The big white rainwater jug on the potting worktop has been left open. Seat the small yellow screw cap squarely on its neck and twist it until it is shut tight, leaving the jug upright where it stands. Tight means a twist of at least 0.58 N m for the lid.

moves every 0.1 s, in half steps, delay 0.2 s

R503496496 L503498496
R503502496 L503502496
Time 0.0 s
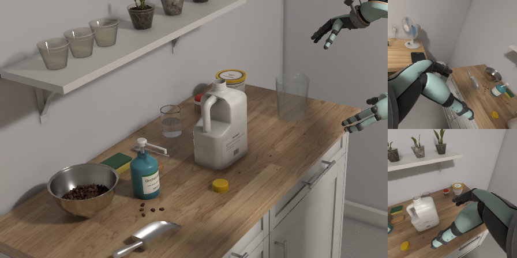C527 R582654686430570483485509599081t513490603i518589604m503590605e668631721 L582655570444550566567480571080t513510603i518411604m503411605e622619487

R502514499e502512499 L502514499e504500503
R502528499e505522497 L502530499e505506506
R501542497e503534496 L503544496e504522505
R499548498e499542498 L501548497e500528504
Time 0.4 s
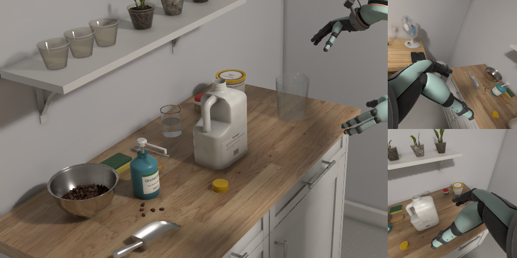C527 R582658686430570483485509598081t513490603i518589604m503590605e669633721 L582659571444550566567480571080t513510603i518411604m503411605e622620487

R496548497502500499500e496542500 L501546497e498528505
R496542497501500497500e493540499 L501538497e499526503
R498540496e493540499 L503536496e499526503
R498540496499500498500e493538499 L504534498e497526504
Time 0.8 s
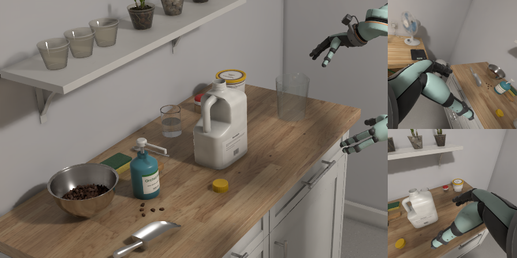C527 R581670686431571484485509599081t513490603i518589604m503590605e668642720 L582670570444550566567480571080t513510603i518411604m503411605e622627488

R498538496501500497500e493536499 L504530498e497524504
R496538497501500497500e492536497 L504530498e500520504
R498532496e493542499 L504524498e504516503
R501514497e496530500 L504508498e508504503
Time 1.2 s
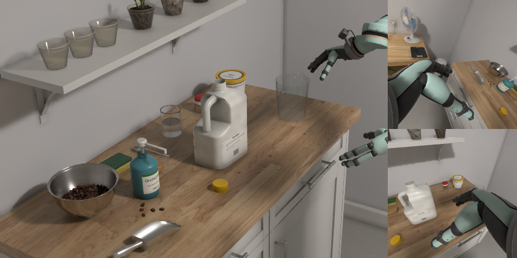C527 R580680686433572484485509599081t513490603i518589604m503590605e666650720 L582678570444550566567480571080t513510603i518411604m503411605e621632489

Le505494502
R504496498
hold
hold
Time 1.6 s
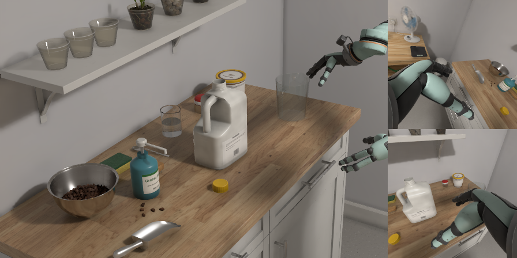C527 R579682686433572484485509599081t513490603i518589604m503590605e666654720 L582679570444550566567480571080t513510603i518411604m503411605e623632489

R488512493487494500500t500501500i500499500m500499500e499516503
R473528486473486500500t500505501i500495501m500495500e501536506
R461542483463480502500t500504501i500495501e499554507
R452550479453476503500t500506501i500495501m500495500e499556507
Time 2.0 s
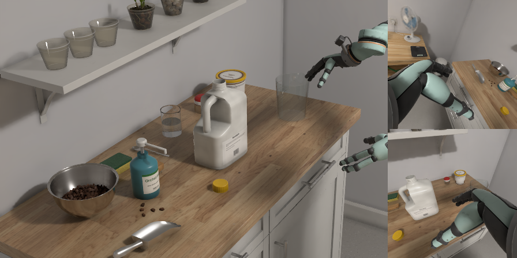C527 R576685684434570473481519596081t513491604i518587605m503588605e666657721 L582679570444550566567480571080t513510603i518411604m503411605e622632489

R448554476448474503500t500503501i500498501m500499500e495548504
R448554476448474503500t500511501i500494501m500498500e487540502
R448556474448474503500t500501500i500499500m500498500e479538501
R447556472448474503500t500506501i500497500m500497500e470536501
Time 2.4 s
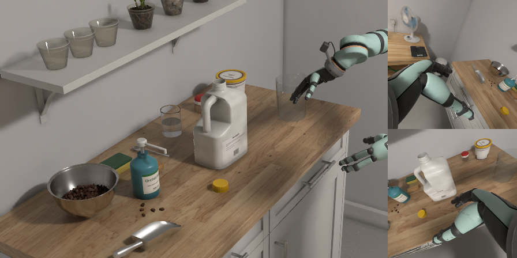C527 R565697678442553438464551578073t513497605i518582606m503584605e664667722 L582679571444550566567480571080t513510603i518411604m503411605e622632489

R448556474448474503500t500516500i500491500m500493500e458538500
R447556477453476503500t500497499i500501499m500499500e451558495 Le498502501
R445554478470478506500
R445552473491478509500
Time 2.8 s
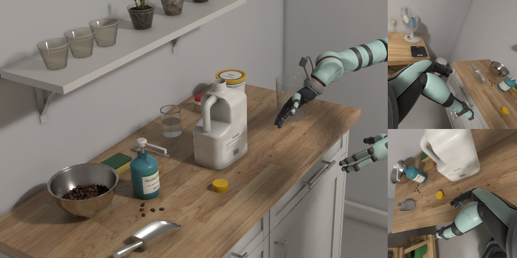C527 R553709672456523413451574545056t513508606i518575606m503579605e655677721 L582679570444550566567480571080t513510603i518411604m503411605e622632489

R446550471519480511500
R445546469543482515500
R444544471553484517500
R441542475553484519500
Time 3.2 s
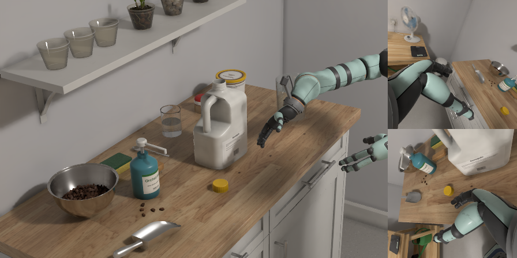C527 R541721666468529410438566543071t513497604i518581605m503581605e640685718 L582679571444550566567480572080t513510603i518411604m503411605e623632489

R439542479553482519500
R439540483555484518500
R436534491555484518500
R434528501553484517500 L504498498
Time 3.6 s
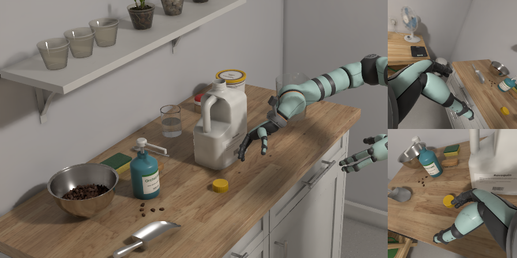C527 R527732662473559424425536555072t513497604i518581605m503581605e625689711 L582679570444550566567480571080t513510603i518411604m503411605e622632490

R438516510545486516500
R450506515540488514500
R463502516532492511500
R475500512521494507500
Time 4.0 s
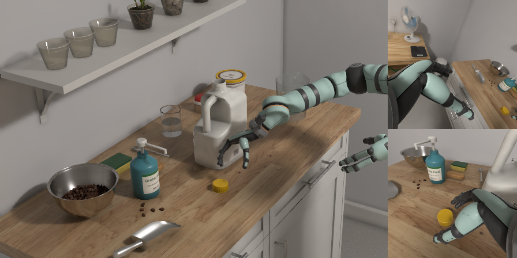C527 R513737665473579444416509553072t513497604i518581605m503581605e614691704 L582679570444550566567480571080t513510603i518411604m503411605e622632490

R488498508511498504500
R498498501504500503500
hold
hold
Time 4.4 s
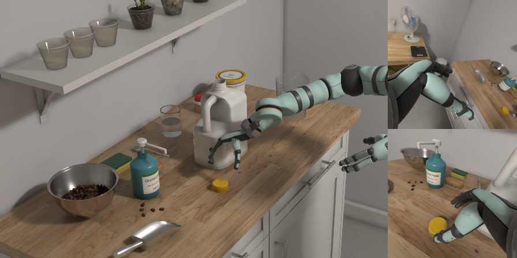C527 R510738667471583452414500552072t513497604i518581605m503581605e612691702 L582679570444550566567480571080t513510603i518411604m503411605e622632490

hold
hold
R504494498
R505492497
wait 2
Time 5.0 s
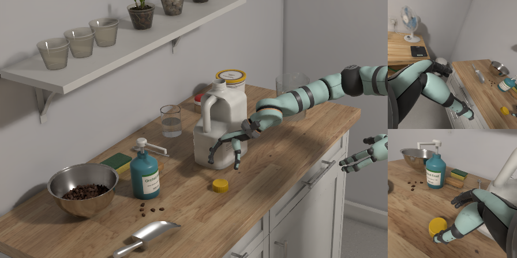C527 R510738667471583452414500552072t513497604i518581605m503581605e612691702 L582679570444550566567480571080t513510603i518411604m503411605e622632490

R498516492t500503500i500497500m500498500
R496536487i500498500m500499500
R493544486t500508501i500495501m500498500
R493544486t500505500i500495500m500496500
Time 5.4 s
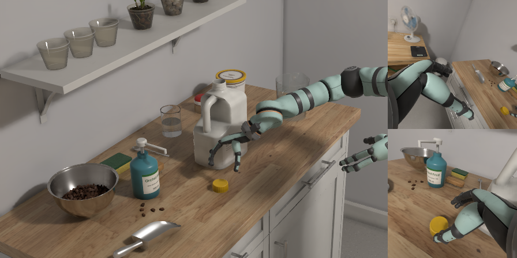C527 R509742665471583452414500552068t513499604i518579605m503580605e611694700 L582679570444550566567480571080t513510603i518411604m503411605e622632490

R496536487t500505500i500494500m500495500
R497528490t500503500m500495500
R498518492t500504500i500495500m500495500
R502510495t500504500i500495500m500495500
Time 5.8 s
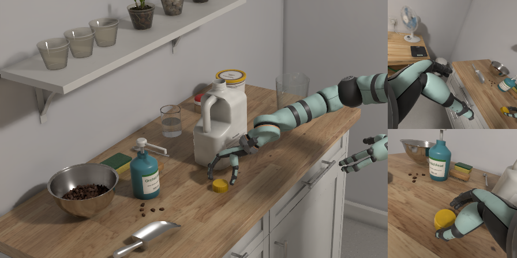C527 R507751663471583452414500552057t513505605i518573605m504576605e609699696 L582679570444550566567480571080t513510603i518411604m503411605e622632490

R503502496t500504500i500495500m500495500
Rt500504500i500495500m500495500
Rt500504500i500495500m500495500
Rt500504500i500495500m500495500
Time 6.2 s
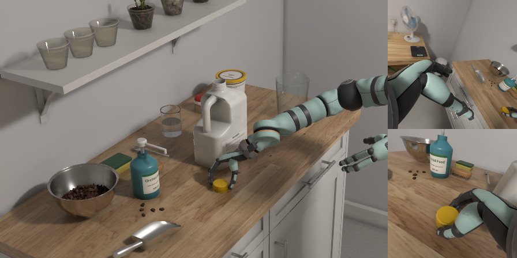C527 R507753662471583452414500552047t513509605i518568605m504570605e609700695 L582679570444550566567480571080t513510603i518411604m503411605e622632490

Rt500499500i500501500m500495500
Ri500501500m500495500
Rt500501500i500499500m500499500
R502496499t500508499i500495499
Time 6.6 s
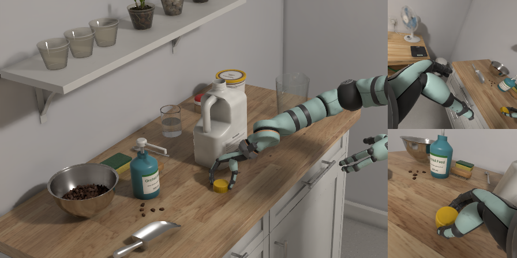C527 R507753662471583452414500552045t513508605i518567605m504565605e609700695 L582679570444550566567480571080t513510603i518411604m503411605e622632490

R502492499t501514498i500491499m500498499
R504474498t501516498i500491499m500496499
R504448498t501514499
R503420501i499489499m500494499
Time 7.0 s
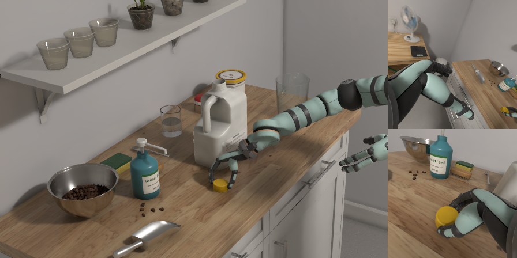C527 R507751662471583452414500552042t513511604i518566605m504565605e609699696 L582679570444550566567480571080t513510603i518411604m503411605e622632490

R504400503t500514498
R503386505
R503380507
R503380507
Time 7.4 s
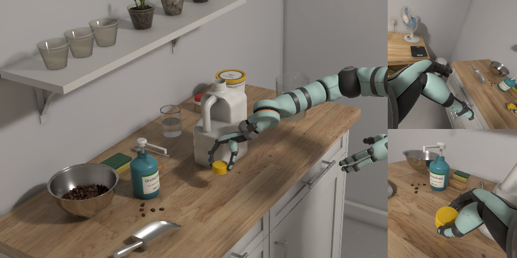C527 R507731663471583452415500552041t513511605i517565606m503564605e609688701 L582679570444550566567480571080t513510603i518411604m503411605e622632490

R503380510
R503380512500500500500
R503382516e499452503
R504386531500502500500e501456502
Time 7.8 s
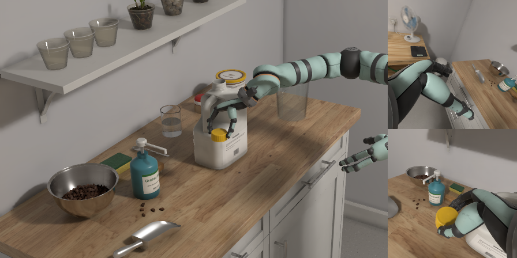C527 R507705666471583452415500552041t512511604i517565606m503564605e610674703 L582679570444550566567480571080t513510603i518411604m503411605e622632490

R506394548e504458503
R507416570e510466506
R507442592e512478507
R507468607e513490509
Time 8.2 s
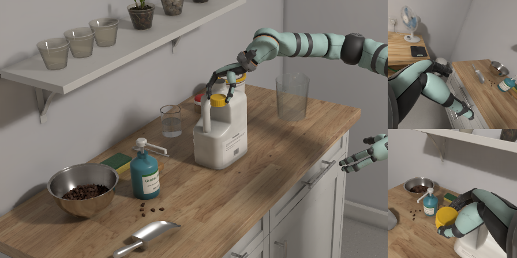C527 R508683677470583452415500553041t512511604i517565606m503564605e611665705 L582680570444550566567480571080t513510603i518411604m503411605e622632490

R508492609
R507502599
R506502581
R506500559
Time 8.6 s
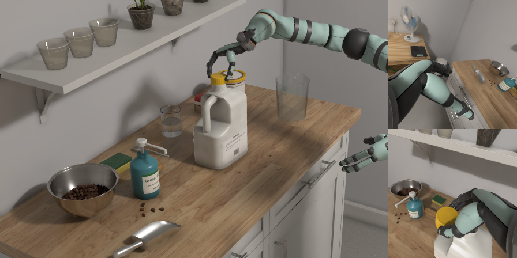C527 R509680700470582452415500553041t512511604i517565606m503564605e614664706 L582679571444550566567480571080t513510603i518411604m503411605e622632489

R507498541
R506498522
hold
hold
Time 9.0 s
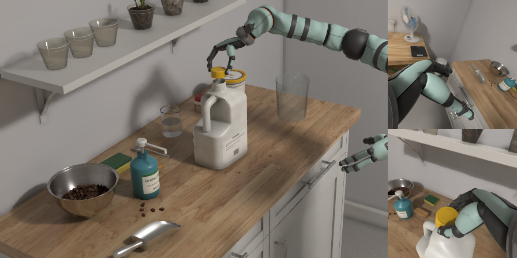C527 R510681711470582452415500553041t512511604i517565606m503564605e613664706 L582679570444550566567480571080t513510603i518411604m503411605e623632489

hold
R501498497
R502502499500502500500
R504506498
R504506500
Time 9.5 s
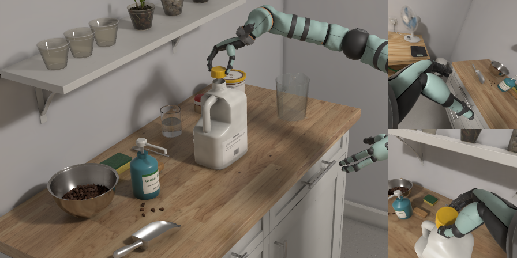C527 R510681711470583452415500553041t512511604i517565606m503564605e613664706 L582679570444550566567480571080t513510603i518411604m503411605e622632489

R504506500
R504508498
R504508498
R504506498
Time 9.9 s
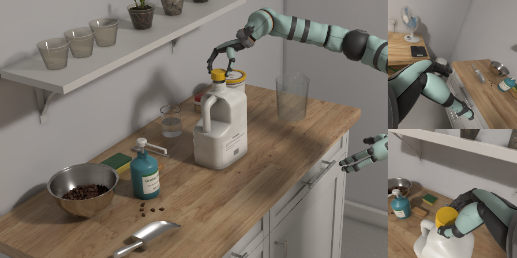C527 R510684711470583452416500554041t512511604i517565606m503564605e614665706 L582679570444550566567480571080t513510603i518411604m503411605e623632489

R503506496
R503506496
R504506498
R504508498
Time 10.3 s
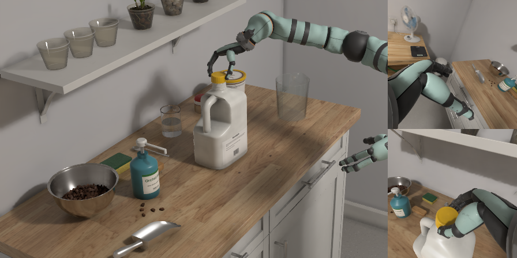C527 R510686711470583452415500553041t512511604i517565606m503564605e614666707 L582679570444550566567480571080t513510603i518411604m503411605e623632489

R504508498
R504506498
R504506498
R504506498t502515498
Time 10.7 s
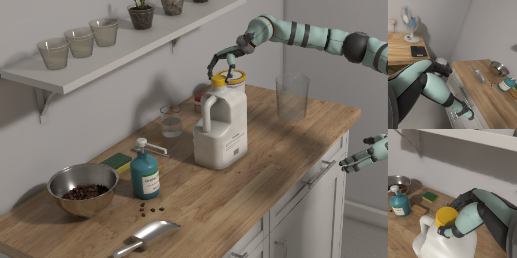C527 R510689711470583452415500553041t512511604i517565606m503564605e615667707 L582679570444550566567480571080t513510603i518411604m503411605e623632489

R504504498
hold
hold
R504502498499526498500
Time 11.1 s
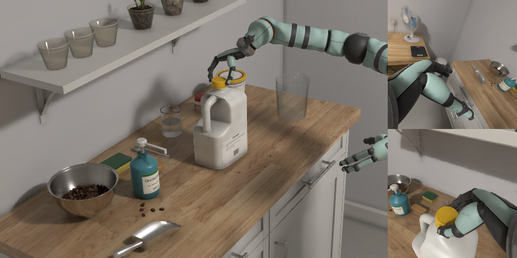C527 R510690711470583452415500553041t513510604i518564606m503564605e615668707 L582679570444550566567480571080t513510603i518411604m503411605e622632489

R506502495499554498500
R508504494502572499500
R507504492502580499500
R505502491500584500500
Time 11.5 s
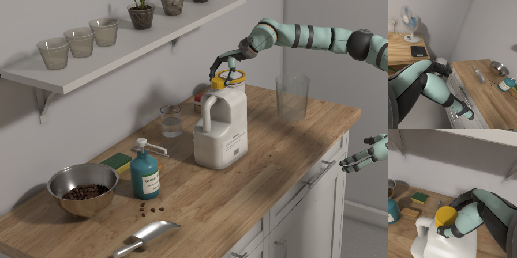C527 R510690711456583465438500579041t514510604i518564606m504564605e618665709 L582679570444550566567480571080t513510603i518411604m503411605e622632490

R503502492500586500500t499516498m500497499
R502502490500582500500e438486454
R501502493501574502500t499512499i500493499e438472445 Le500500500
R500500496501546502500t500504500i500498500m500499500
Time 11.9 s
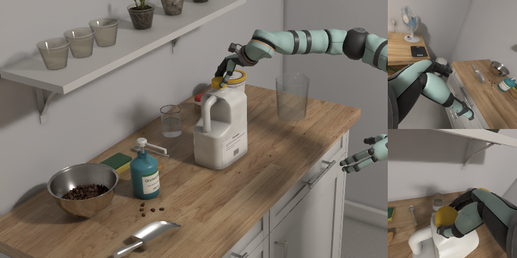C527 R511690711444583497496501600041t513510604i518564606m504564605e609662703 L582679570444550566567480571080t513510603i518411604m503411605e622632490

R502498499t501499500i500501500m500500501e482488482
Rt502499500i500501500m500501500e495492494
R501498502501496497500t502498500i500502500m500502500
R499498503500474491500t501498500i500503500m500503500e512486507
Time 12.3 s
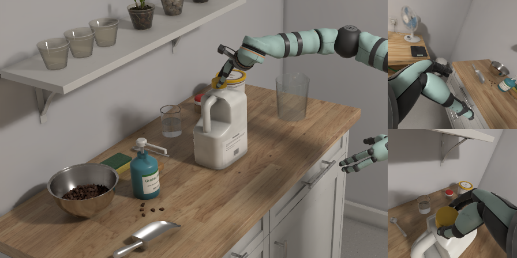C527 R511690711443582509516500599044t513508604i518565606m504565605e605658698 L582679570444550566567480571080t513510603i518411604m503411605e622632490

R499496503501448484500t501495500i500507500m500507500
R501494502503430479500t500494500i500508500m500508500
R501492502505420478500t499496500
R498492501509414478500t499500500
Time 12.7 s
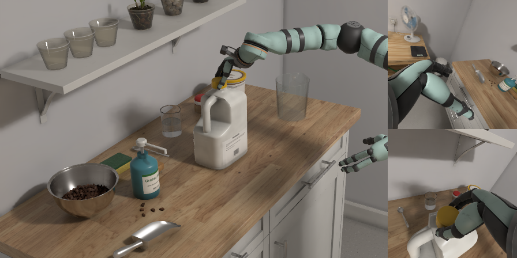C527 R510691711454588492481499598055t514504605i518572606m503571605e609656702 L582679570444550566567480571080t513510603i518411604m503411605e623632489

R497492499512414479500t499502500
R496492497515418481500
R496492497515426486500
R499492498510454493500
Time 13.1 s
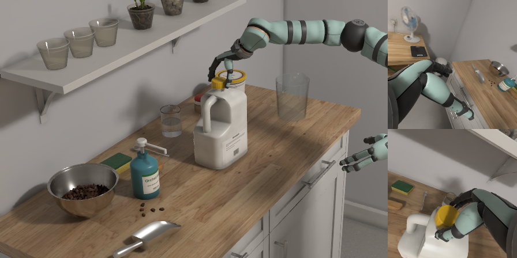C527 R510691711479595479427499568058t513504604i518574606m503574605e611657703 L582679571444550566567480571080t513510603i518411604m503411605e623632489

R503494496504484498500
hold
R506494499500500500500
hold
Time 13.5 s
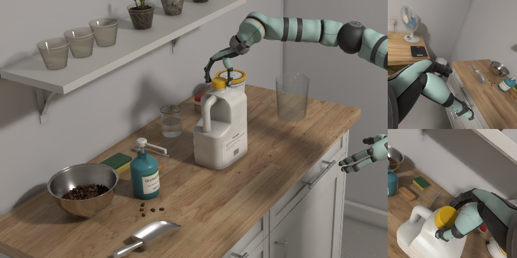C527 R509690710487597479414500552058t513504604i518574606m503574605e609657702 L582679570444550566567480571080t513510603i518411604m503411605e623632489

hold
R501498497t500503500i500499499m500497500
R499500498500498500500t500505500i500497499m500495500
Rt500505500i500496500m500495500
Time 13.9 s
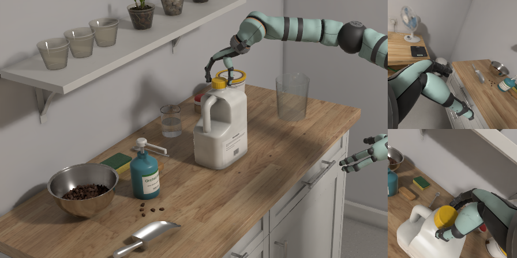C527 R509690711487597479414500552057t513504604i518574606m503574605e609657701 L582679570444550566567480571080t513510603i518411604m503411605e623632489

Rt500505500i500494500m500495500
Rt500499500i500494500m500495500
Rt500499500i500495500m500495500
R504496498i500495500m500495500
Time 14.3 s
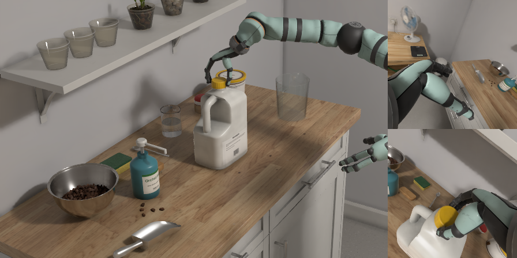C527 R509691711487597479414500551047t513508605i518568605m504567605e609657701 L582679570444550566567480571080t513510603i518411604m503411605e623632489

R504496498500504500500i500495500m500495500
R504496498500526500500i500495500m499500500
R505496496500550500500t500505500i499498500m500499500
R506496495500568500500t500509499i499496499m500498499
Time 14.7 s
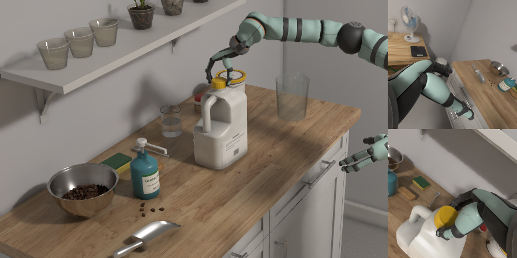C527 R509691711486597480418500558045t513506605i518564605m503563605e609657701 L582679571444550566567480571080t513510603i518411604m503411605e623632489

R506496495500578500500t501513499i499494499m500497499
R505496496502580499500
R503496496502580499500t502512499i500491499m500494499
R503496496502578499500
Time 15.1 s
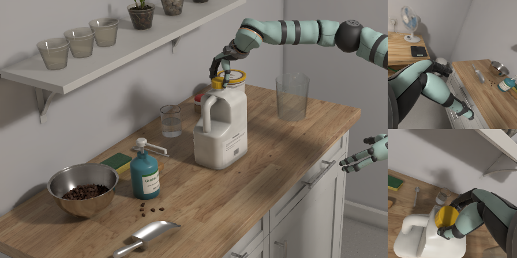C527 R509691711477597490461501592042t512509604i518563605m503563605e604654696 L582679570444550566567480571080t513510603i518411604m503411605e623632489

R503496496502570499500t502510499i500494499m500496499
R502494495500544500500t501504500i500499500m500499500e459494438
Rt501500500i500501500m500501500
R504494498t502499500i500502500m500502500
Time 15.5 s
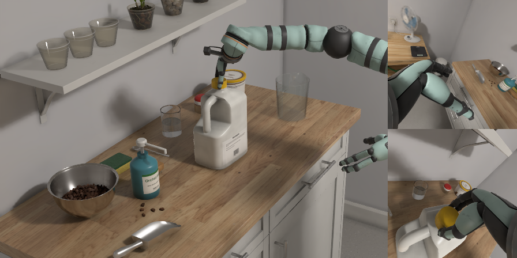C527 R509691711476597502508501600042t510509604i518563605m503563605e594653683 L582679570444550566567480571080t513510603i518411604m503411605e622632490

R504494498502496499500t502498500i500502500m500502500
R504496498502474499500t502498500i500503500m500503500
R502498499500450500500t502495500i500508500m500507500
R504496500498432501500t501496500i500508500m500508500
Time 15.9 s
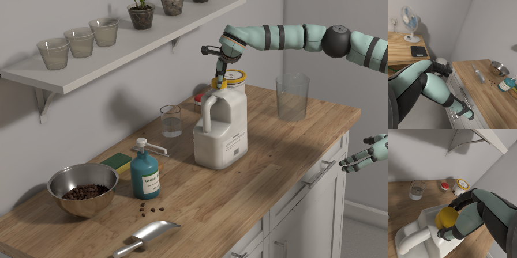C527 R509691711476597501501499600047t511506604i518565606m503566605e595652685 L582680570444550566567480571080t513510603i518411604m503411605e622632490

R505496502498422501500t501499501m501507500
R504496503498418501500
R502496499498418501500t501501500
R501496497500422500500
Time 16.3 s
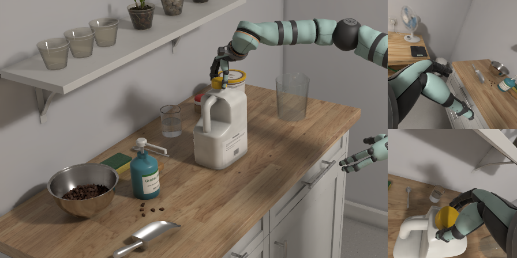C527 R509691711479597487448500586057t512503605i518573606m503574605e606653698 L582679571444550566567480571080t513510603i518411604m503411605e622632490

R499496498500430500500
R500496500499456503500
hold
hold
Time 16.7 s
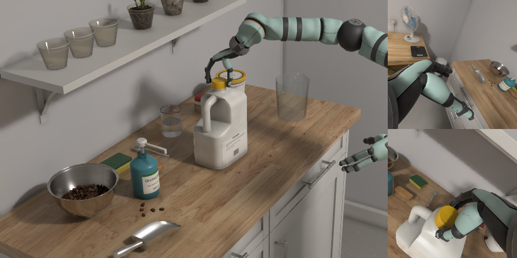C527 R509691711487597480414500552057t513504604i518573606m504574605e609655701 L582679570444550566567480571080t513510603i518411604m503411605e623632489

R505494497
hold
Rt500504500i499498500m500497500
R504496498t500506500i499496500m500495500
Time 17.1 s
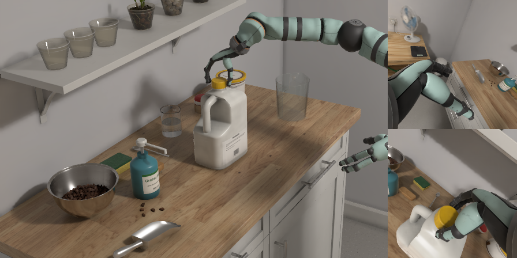C527 R509691711487597479414500551057t513504604i518573606m504574605e609655701 L582679570444550566567480571080t513510603i518411604m503411605e623632489

R504496498499500498500t500506500i500496500
Rt500505500i500496500m500495500
Rt500500501i500495500m500495500
Rt500499500i500495500m500495500
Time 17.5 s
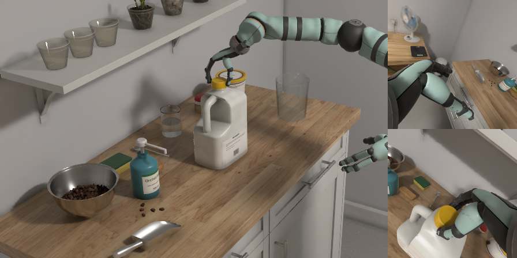C527 R509691711488597479414501551048t513509604i518569606m504569605e609655701 L582679570444550566567480571080t513510603i518411604m503411605e623632489

Ri500495500m500495500
R504496498i500499500m500495500
R505496497500504500500m500497500
R505494497500526500500t500505500i500497499m500499499
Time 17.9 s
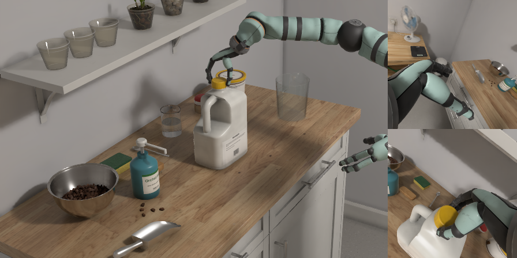C527 R509691711488597479414501551045t513507604i518565606m504564606e609655701 L582679570444550566567480571080t513510603i518411604m503411605e623632489

R505494496500550500500t500510500i500494499m500498499
R506496495502568499500t501513499i500492499m500496499
R505496496502578499500
R502496495503580501500t502512499i499491499m500494499
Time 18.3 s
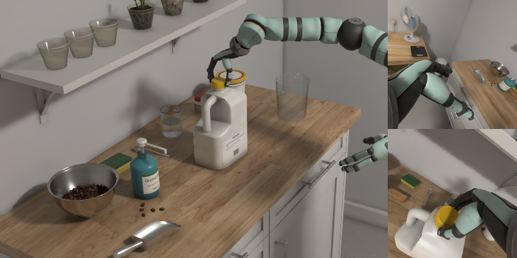C527 R510691711482597484436501576042t512510604i518564605m504564605e608653700 L582679570444550566567480571080t513510603i518411604m503411605e623632489

R502496495503580501500m500495499
R503496496500578500500t503513499
R503496496500570500500t503510499i500494499m500497499
R500494496502544499500t501504500i500499500m500499500
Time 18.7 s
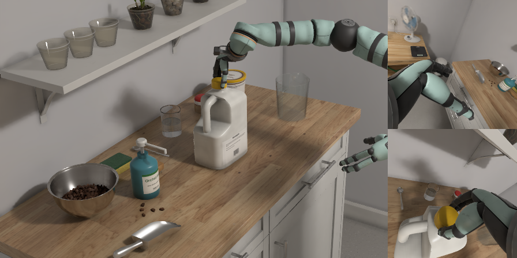C527 R510691711476597497490501599041t510509604i517563605m504562605e598652689 L582679570444550566567480571080t513510603i518411604m503411605e622632490

R501494497t501500500i500501500m500501500
Rt502499500i500502500m500501500
R504496498500496500500t502498500i500502500m500502500
R504496498500474500500t502498500i500503500m500503500
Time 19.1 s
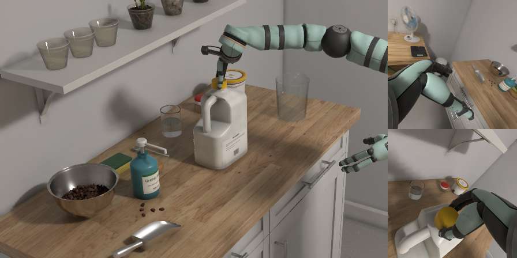C527 R510691711476597502509500600044t509507604i517564605m503564606e594652682 L582679570444550566567480571080t513510603i518411604m503411605e622632490

R502496499500450500500t502495500i500507500m500507500
R504496500500432500500i500508500m500509500
R504498500498422501500t502498500
R504496500498420501500t501501500
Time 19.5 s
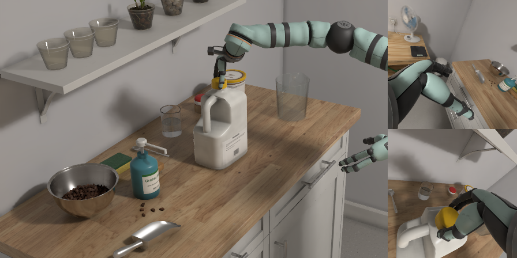C527 R509691711477597494476500597054t511504604i518571606m503570606e601652692 L582679570444550566567480571080t513510603i518411604m503411605e622632490

R502496499498420501500
R500496500498422501500t501501500i500501500
R500496500499430503500
R502496499499456503500
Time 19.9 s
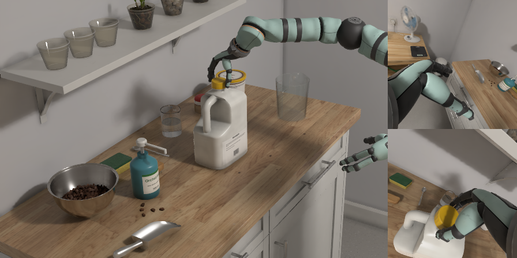C527 R510691711485597482426501567057t512504604i518574605m503574606e609654700 L582679570444550566567480571080t513510603i518411604m503411605e623632489

hold
hold
R504494498500500500500
hold
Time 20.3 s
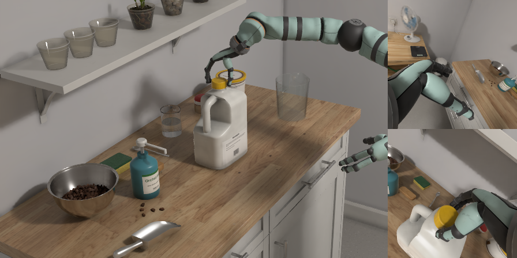C527 R510691711487597479414500551057t513504604i518574606m503574606e609655701 L582679570444550566567480571080t513510603i518411604m503411605e623632489

R503496496
Rt500504500i500498500m500497500
Rt500506500i500496500m500495500
R503494496t500506500i500496500m500495500
R503496496t500505500i500496500m500495500
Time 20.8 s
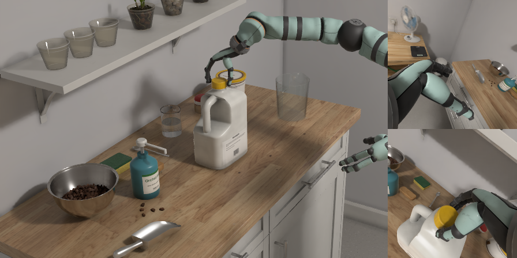C527 R509691711488597479414500551053t513507604i518572606m503572606e609655701 L582679570444550566567480571080t513510603i518411604m503411605e623632489

Rt500501500i500495500m500495500
R504498498t500500501m500495500
Rt500499500i500495500m500494500
Ri500495500m500494500
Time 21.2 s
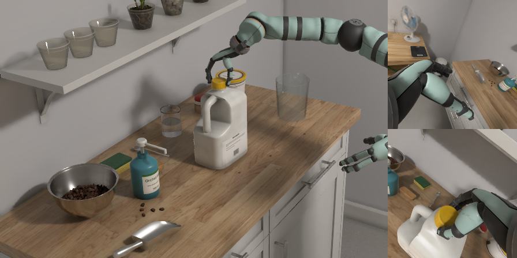C527 R510691711488597479414500551045t513509604i518567606m503566606e609655701 L582679570444550566567480571080t513510603i518411604m503411605e623632489

R503496496500504500500t500502500i500499500m500499500
R505496496500526500500t500507500i500497500m500499499
R507496497500550500500t501512499i500495499m500498498
R506496495502568499500t502513499i500494499m500496499
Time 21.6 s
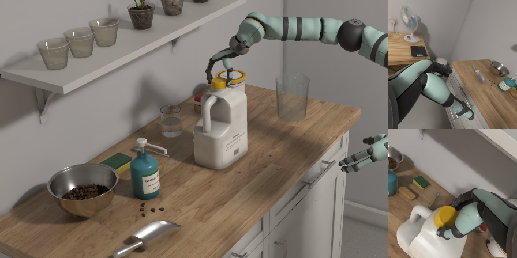C527 R509691711486597480419501558044t512509605i518565606m503564606e609655701 L582679571444550566567480571080t513510603i518411604m503411605e623632489

R505496496502578499500t502513499i500492499m500494499
R503496496501580502500i499491499
R503496496501580502500
R502496495502578499500
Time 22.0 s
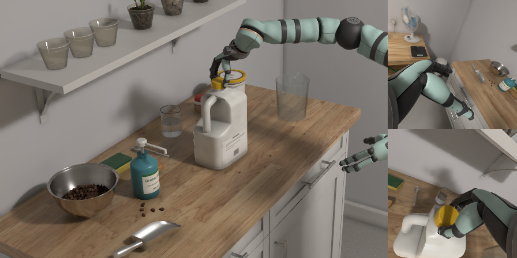C527 R510691711477597490461500592041t512510605i518564606m503563605e604652696 L582679570444550566567480571080t513510603i518411604m503411605e623632489

R502496495502570499500t502510499i500495499m500497499
R502494495502544499500t501504500i500498500m500499500
Rt501500500i500501500m500501500
Rt501499500i500501500m500501500
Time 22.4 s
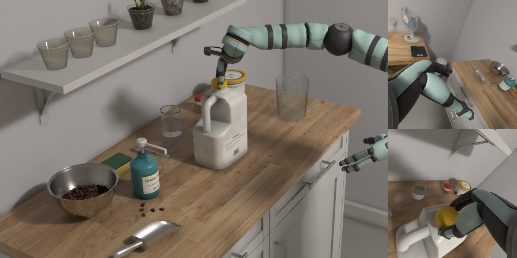C527 R510691711476597502509500600042t510510604i518564606m503564605e594652683 L582679570444550566567480571080t513510603i518411604m503411605e622632490

R504494498500496500500t502498500i500502500m500502500
R502496499499474498500t502498500i500503500m500502500
R502498499499450498500t502494500i500507500m500507500
R504498500499432498500t501494500i500508500m501509500
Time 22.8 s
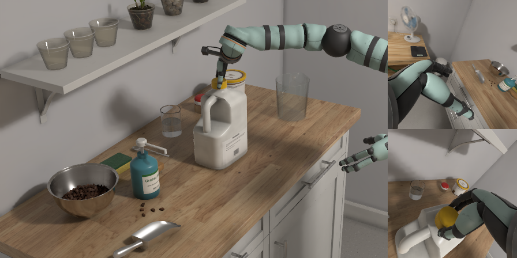C527 R509691711476597500501500600046t511507604i518567606m503566606e595652685 L582679570444550566567480571080t513510603i518411604m503411605e622632490

R504496500501422497500t501497500
R503496501501418497500t501501500m501504500
R502496499501418497500
R501496497501422497500
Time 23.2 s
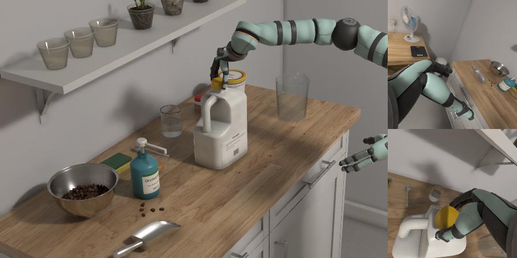C527 R509691711482598489448500585059t512503604i518574606m504574606e605652697 L582679571444550566567480571080t513510603i518411604m503411605e622632490

R501496497502430499500
R502496499500458500500
R502494499498486501500
hold
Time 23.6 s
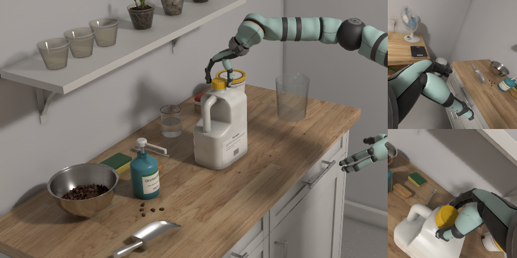C527 R509691711490598483415500552058t513504604i518574606m504575606e608654700 L582679570444550566567480571080t513510603i518411604m503411605e623632489

hold
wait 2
R506496499t500505500i500497500m500495500
R506496499502498499500
Rt500505500
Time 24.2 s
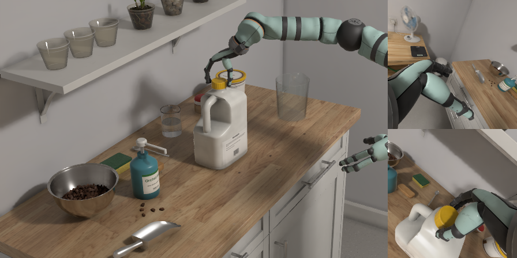C527 R509691711490598483414500551057t513504604i518574606m504574606e608654700 L582679570444550566567480571080t513510603i518411604m503411605e622632490

R503496496500500500500t500504500i500497500m500495500
Rt500504500i500496500m500494500
R504496498t500499500
Rt500499500i500496500m500494500
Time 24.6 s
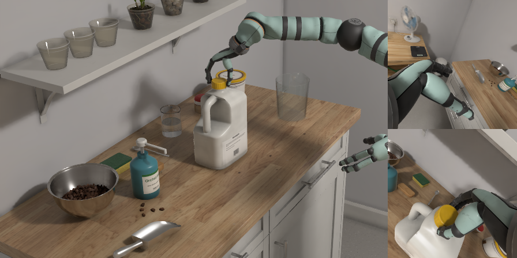C527 R510691711490598483414500551048t513509605i518571606m504568606e608654700 L582679570444550566567480571080t513510603i518411604m503411605e623632489

R504496498500504500500i500495500m500499499
R504498498500526500500
R505500496501548502500t500502500i500499500m500498499
R506500495501562502500t501507499i500497499m500496499
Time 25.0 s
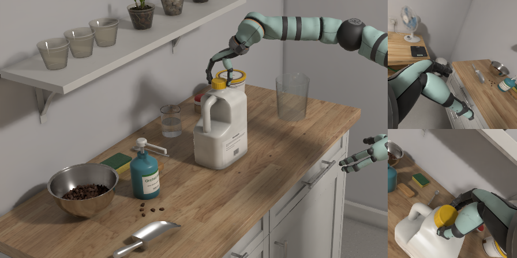C527 R510691711490598483416501554045t512508605i518566606m504565606e608654700 L582679570444550566567480571080t513510603i518411604m503411605e623632489

R505498496500564500500t501511499i500494499m500495499
R504496498502540499500t501512499i500492499m500494499
R504496498502514499500t501512499i499492499m500493499
hold
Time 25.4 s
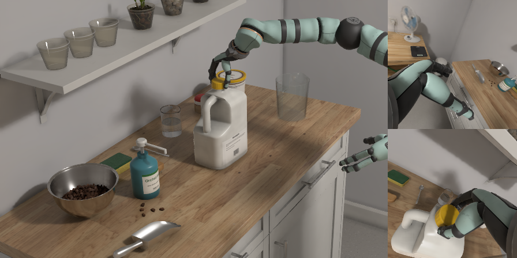C527 R510692711483598489446500584042t512510604i518565605m504564605e605652697 L582679570444550566567480571080t513510603i518411604m503411605e622632490

hold
R504496498500516500500t502514499i500492499
R504496498500534500500
R505496496500542500500t502515499
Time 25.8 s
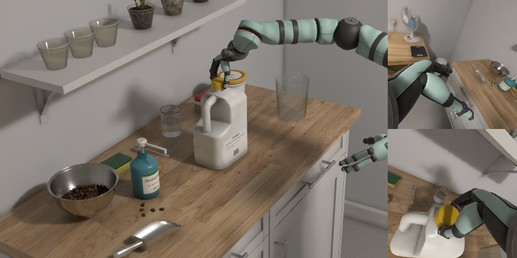C527 R510692711483598490450500586041t512510604i518564605m504563605e604652696 L582679571444550566567480571080t513510603i518411604m503411605e622632490

R503496496501542502500t501512499i499494499m500496499
R504496498500528500500t501504500i499498500m500498500
R504494498t502499500i500501500m500500499
Rt503498500i500502500m500501500
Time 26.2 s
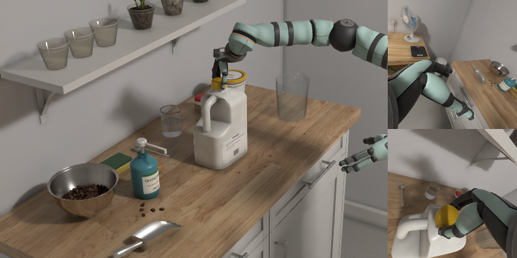C527 R510692711481598495477500597041t509510604i518564605m504564605e599652690 L582679570444550566567480571080t513510603i518411604m503411605e622632490

R505496497503496501500t504498500i500502500m500501500
R504494498502476499500t503498500i500503500m500502500
R502494499501452497500t502495500i500507500m500507500
R502494499501436497500t501495500i500508500m500509500
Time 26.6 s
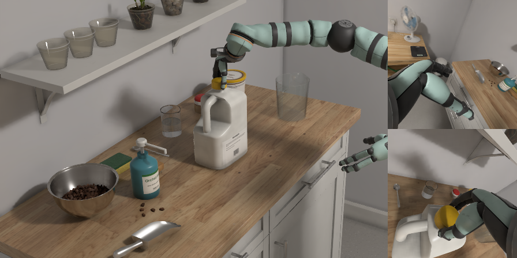C527 R510692711481598495475500597046t511507604i518566606m504565606e601652692 L582679571444550566567480571080t513510603i518411604m503411605e622632490

R502494499503426496500t501498500
R502494499503426496500
R502494499501432497500
R504494498502458499500
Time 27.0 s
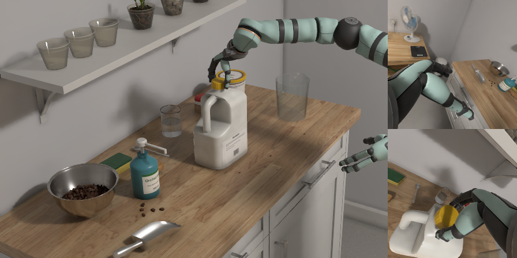C527 R510691711488599489431500573058t513504604i518574606m504573606e607653698 L582679570444550566567480571080t513510603i518411604m503411605e623632490

hold
R503496496
hold
Rt500504500i499498500m499497500
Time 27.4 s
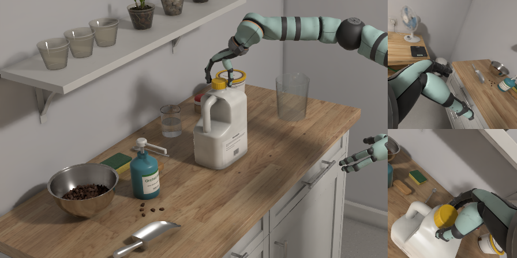C527 R510691711492599488415500553058t513504604i518574606m504574605e608654699 L582679570444550566567480571080t513510603i518411604m503411605e623632489

R503496496498500501500t500506500i499496500m499495500
R501494497t500506500
R501494497498502501500t500505500i500496500m500495500
Rt500505500i500496500m500495500
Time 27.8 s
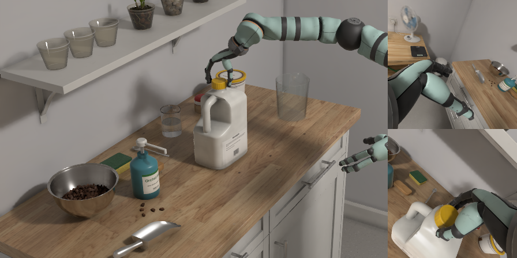C527 R510691710492599487415500553051t513508604i517572606m503571606e607654699 L582679570444550566567480571080t513510603i518411604m503411605e622632490

R504496498500500500500t500499500i500496500m500495500
R504496498t500499500i500495500m500494500
Ri500495500m500499500
Rt500502500i500499500m500499500
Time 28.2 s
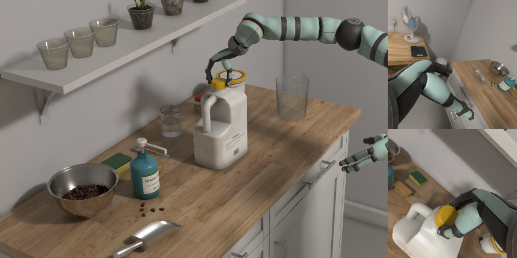C527 R510691710492599487416500554045t513509604i517567606m503566606e607654699 L582679570444550566567480571080t513510603i518411604m503411605e623632489

Rt500507500i500497499m500498499
R505496497500502500500t501511499i500495499m500496499
R505496497500516500500t501513499i500493499m500495499
R503498496500530500500t501511499
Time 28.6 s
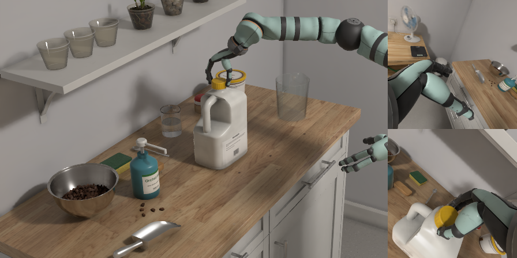C527 R509691710492599487416500554043t513510605i518566605m503565606e607654699 L582679570444550566567480571080t513510603i518411604m503411605e623632489

R504498498500538500500t502512499i500491499m501494499
R504498498500538500500
R504500498502524499500t506512499i499492499
hold
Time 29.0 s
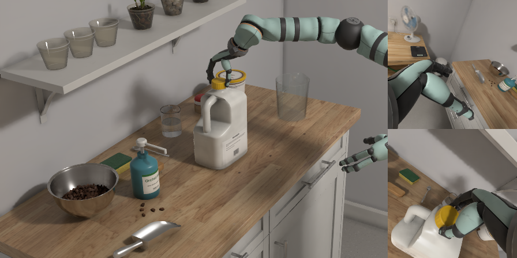C527 R510691710489599488430501571041t509511604i519565605m504565606e605652697 L582679570444550566567480571080t513510603i518411604m503411605e622632490

R504498498t509512499i498493499
R504498498500502500500
Rt510512499m499494498
Rt511515498i498491498m499493498
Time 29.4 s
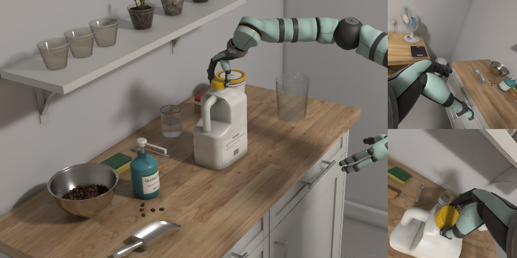C527 R509691710489599490435501576041t508511604i519564605m504565606e605652697 L582679570444550566567480571080t513510603i518411604m503411605e622632490

R504502498t511525495i498484497m499489497
R504504498t511531492i498480495m500488497
R504504498t511532491
Rt511532491i498478494m500486496
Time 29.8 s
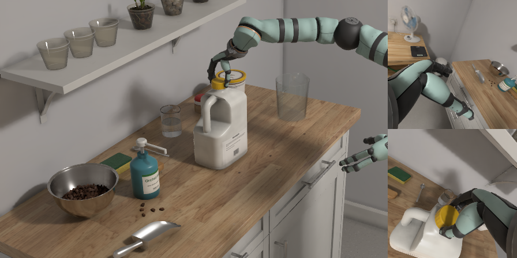C527 R510691710489599490435500576040t509512604i519564605m503564605e605652697 L582679570444550566567480571080t513510603i518411604m503411605e622632490

R501506497t512532491
R501508497500506500500
R502510499500528500500
R501512497499550498500
R501512497499562498500
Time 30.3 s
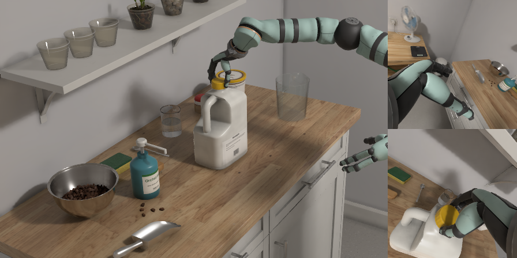C527 R510691710488599490438500578039t510512604i519564605m503564605e604652696 L582679570444550566567480571080t513510603i518411604m503411605e622632490

R501512497502560499500t514532490
R502512499502540499500t517532490
R502510499499514498500t515525495i498484497m500489498
R501502502499490498500t507509500i499495499m500496499
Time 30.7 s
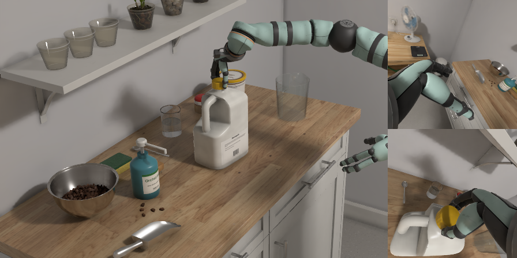C527 R510691710485599496472500596039t504513603i519563605m504564605e598652688 L582679570444550567567480571080t513510603i518411604m503411605e622632490

R501494502500474500500t501500500i500501500m500501500
R500494500500480500500t500499500i500502500m500502500
R500494500t499500500i500502500m500503500
Rt499500500i500503500m500503500
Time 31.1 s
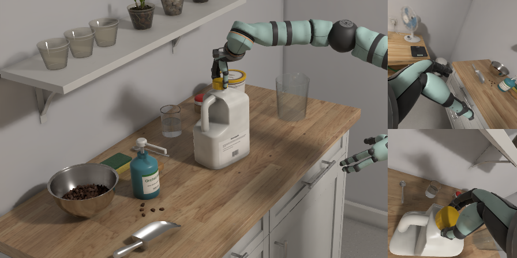C527 R510691710486599494463501593043t506509604i519564605m504565605e600651691 L582679570444550566567480571080t513510603i518411604m503411605e622632490

Rt501497500i500506500m500506500
Rt506492500i499511500m500510500
Rt508488500i499512500m500512500
Rt506492501i499509500m500508500
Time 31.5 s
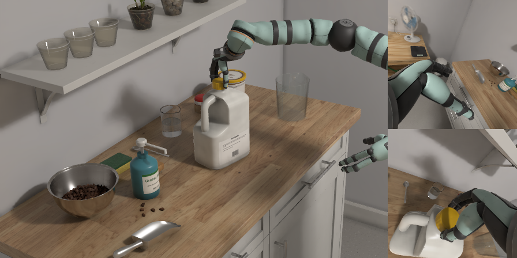C527 R509691710486599494462501592050t505507604i519569605m504570605e600651691 L582679570444550566567480571080t513510603i518411604m503411605e623632490

Rt503497501
R505492496501500502500i500503500m500502500
R509474496497500508500t501495500i500507500m500507500
R515456495494500516500t501492499i500509499m500510500
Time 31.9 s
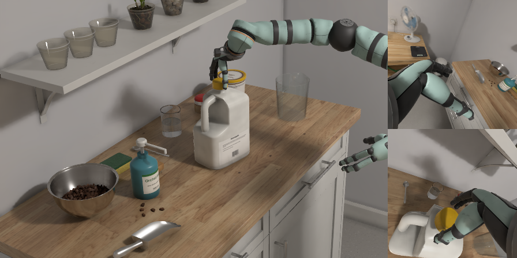C527 R509691710486599494462501592069t512497605i518579605m504579606e600651691 L582679570444550566567480571080t513510603i518411604m503411605e623632490

R536446487491502522500
R557444479489502528500
R573458472488502530500
R582474467487502528500
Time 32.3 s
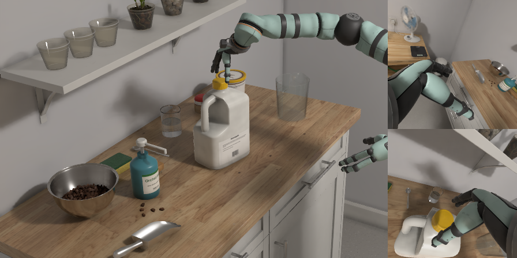C527 R514682708473596489463500593081t513491604i518588605m503589606e612647701 L582679570444550566567480571080t513510603i518411604m503411605e623632490

R577484467488502526500i500501500
R564490471490502520500
R547492477492500515500
R532494484494500510500
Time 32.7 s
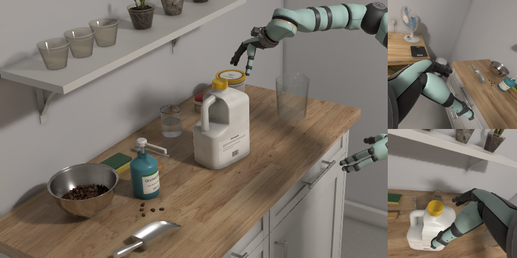C527 R530677702453586483464499593081t513490603i518589604m503589606e631645711 L582679570444550566567480571080t513510603i518411604m503411605e623632489

R518496491
R507496497498500501500
R504496498
hold
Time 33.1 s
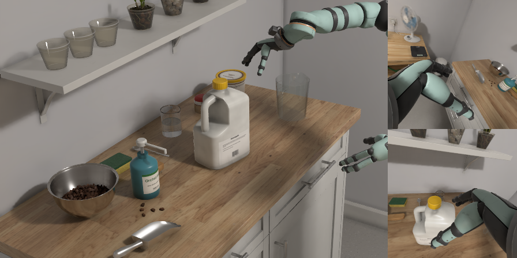C527 R535676699447582480465501594081t513490603i518588605m503589606e636645713 L582679570444550566567480571080t513510603i518411604m503411605e622632489

hold
hold
hold
hold
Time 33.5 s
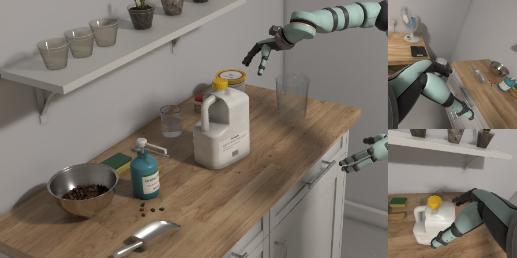C527 R535676699447582479465501594081t513490603i518588605m503589606e636645713 L582679570444550566567480571080t513510603i518411604m503411605e622632489

hold
hold
hold
hold
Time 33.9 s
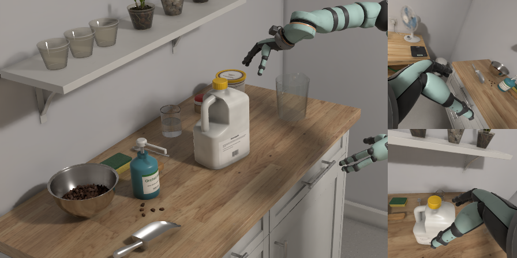C527 R535676699447582479465501594081t513490603i518588605m503589606e636645713 L582679570444550566567480571080t513510603i518411604m503411605e622632489

done
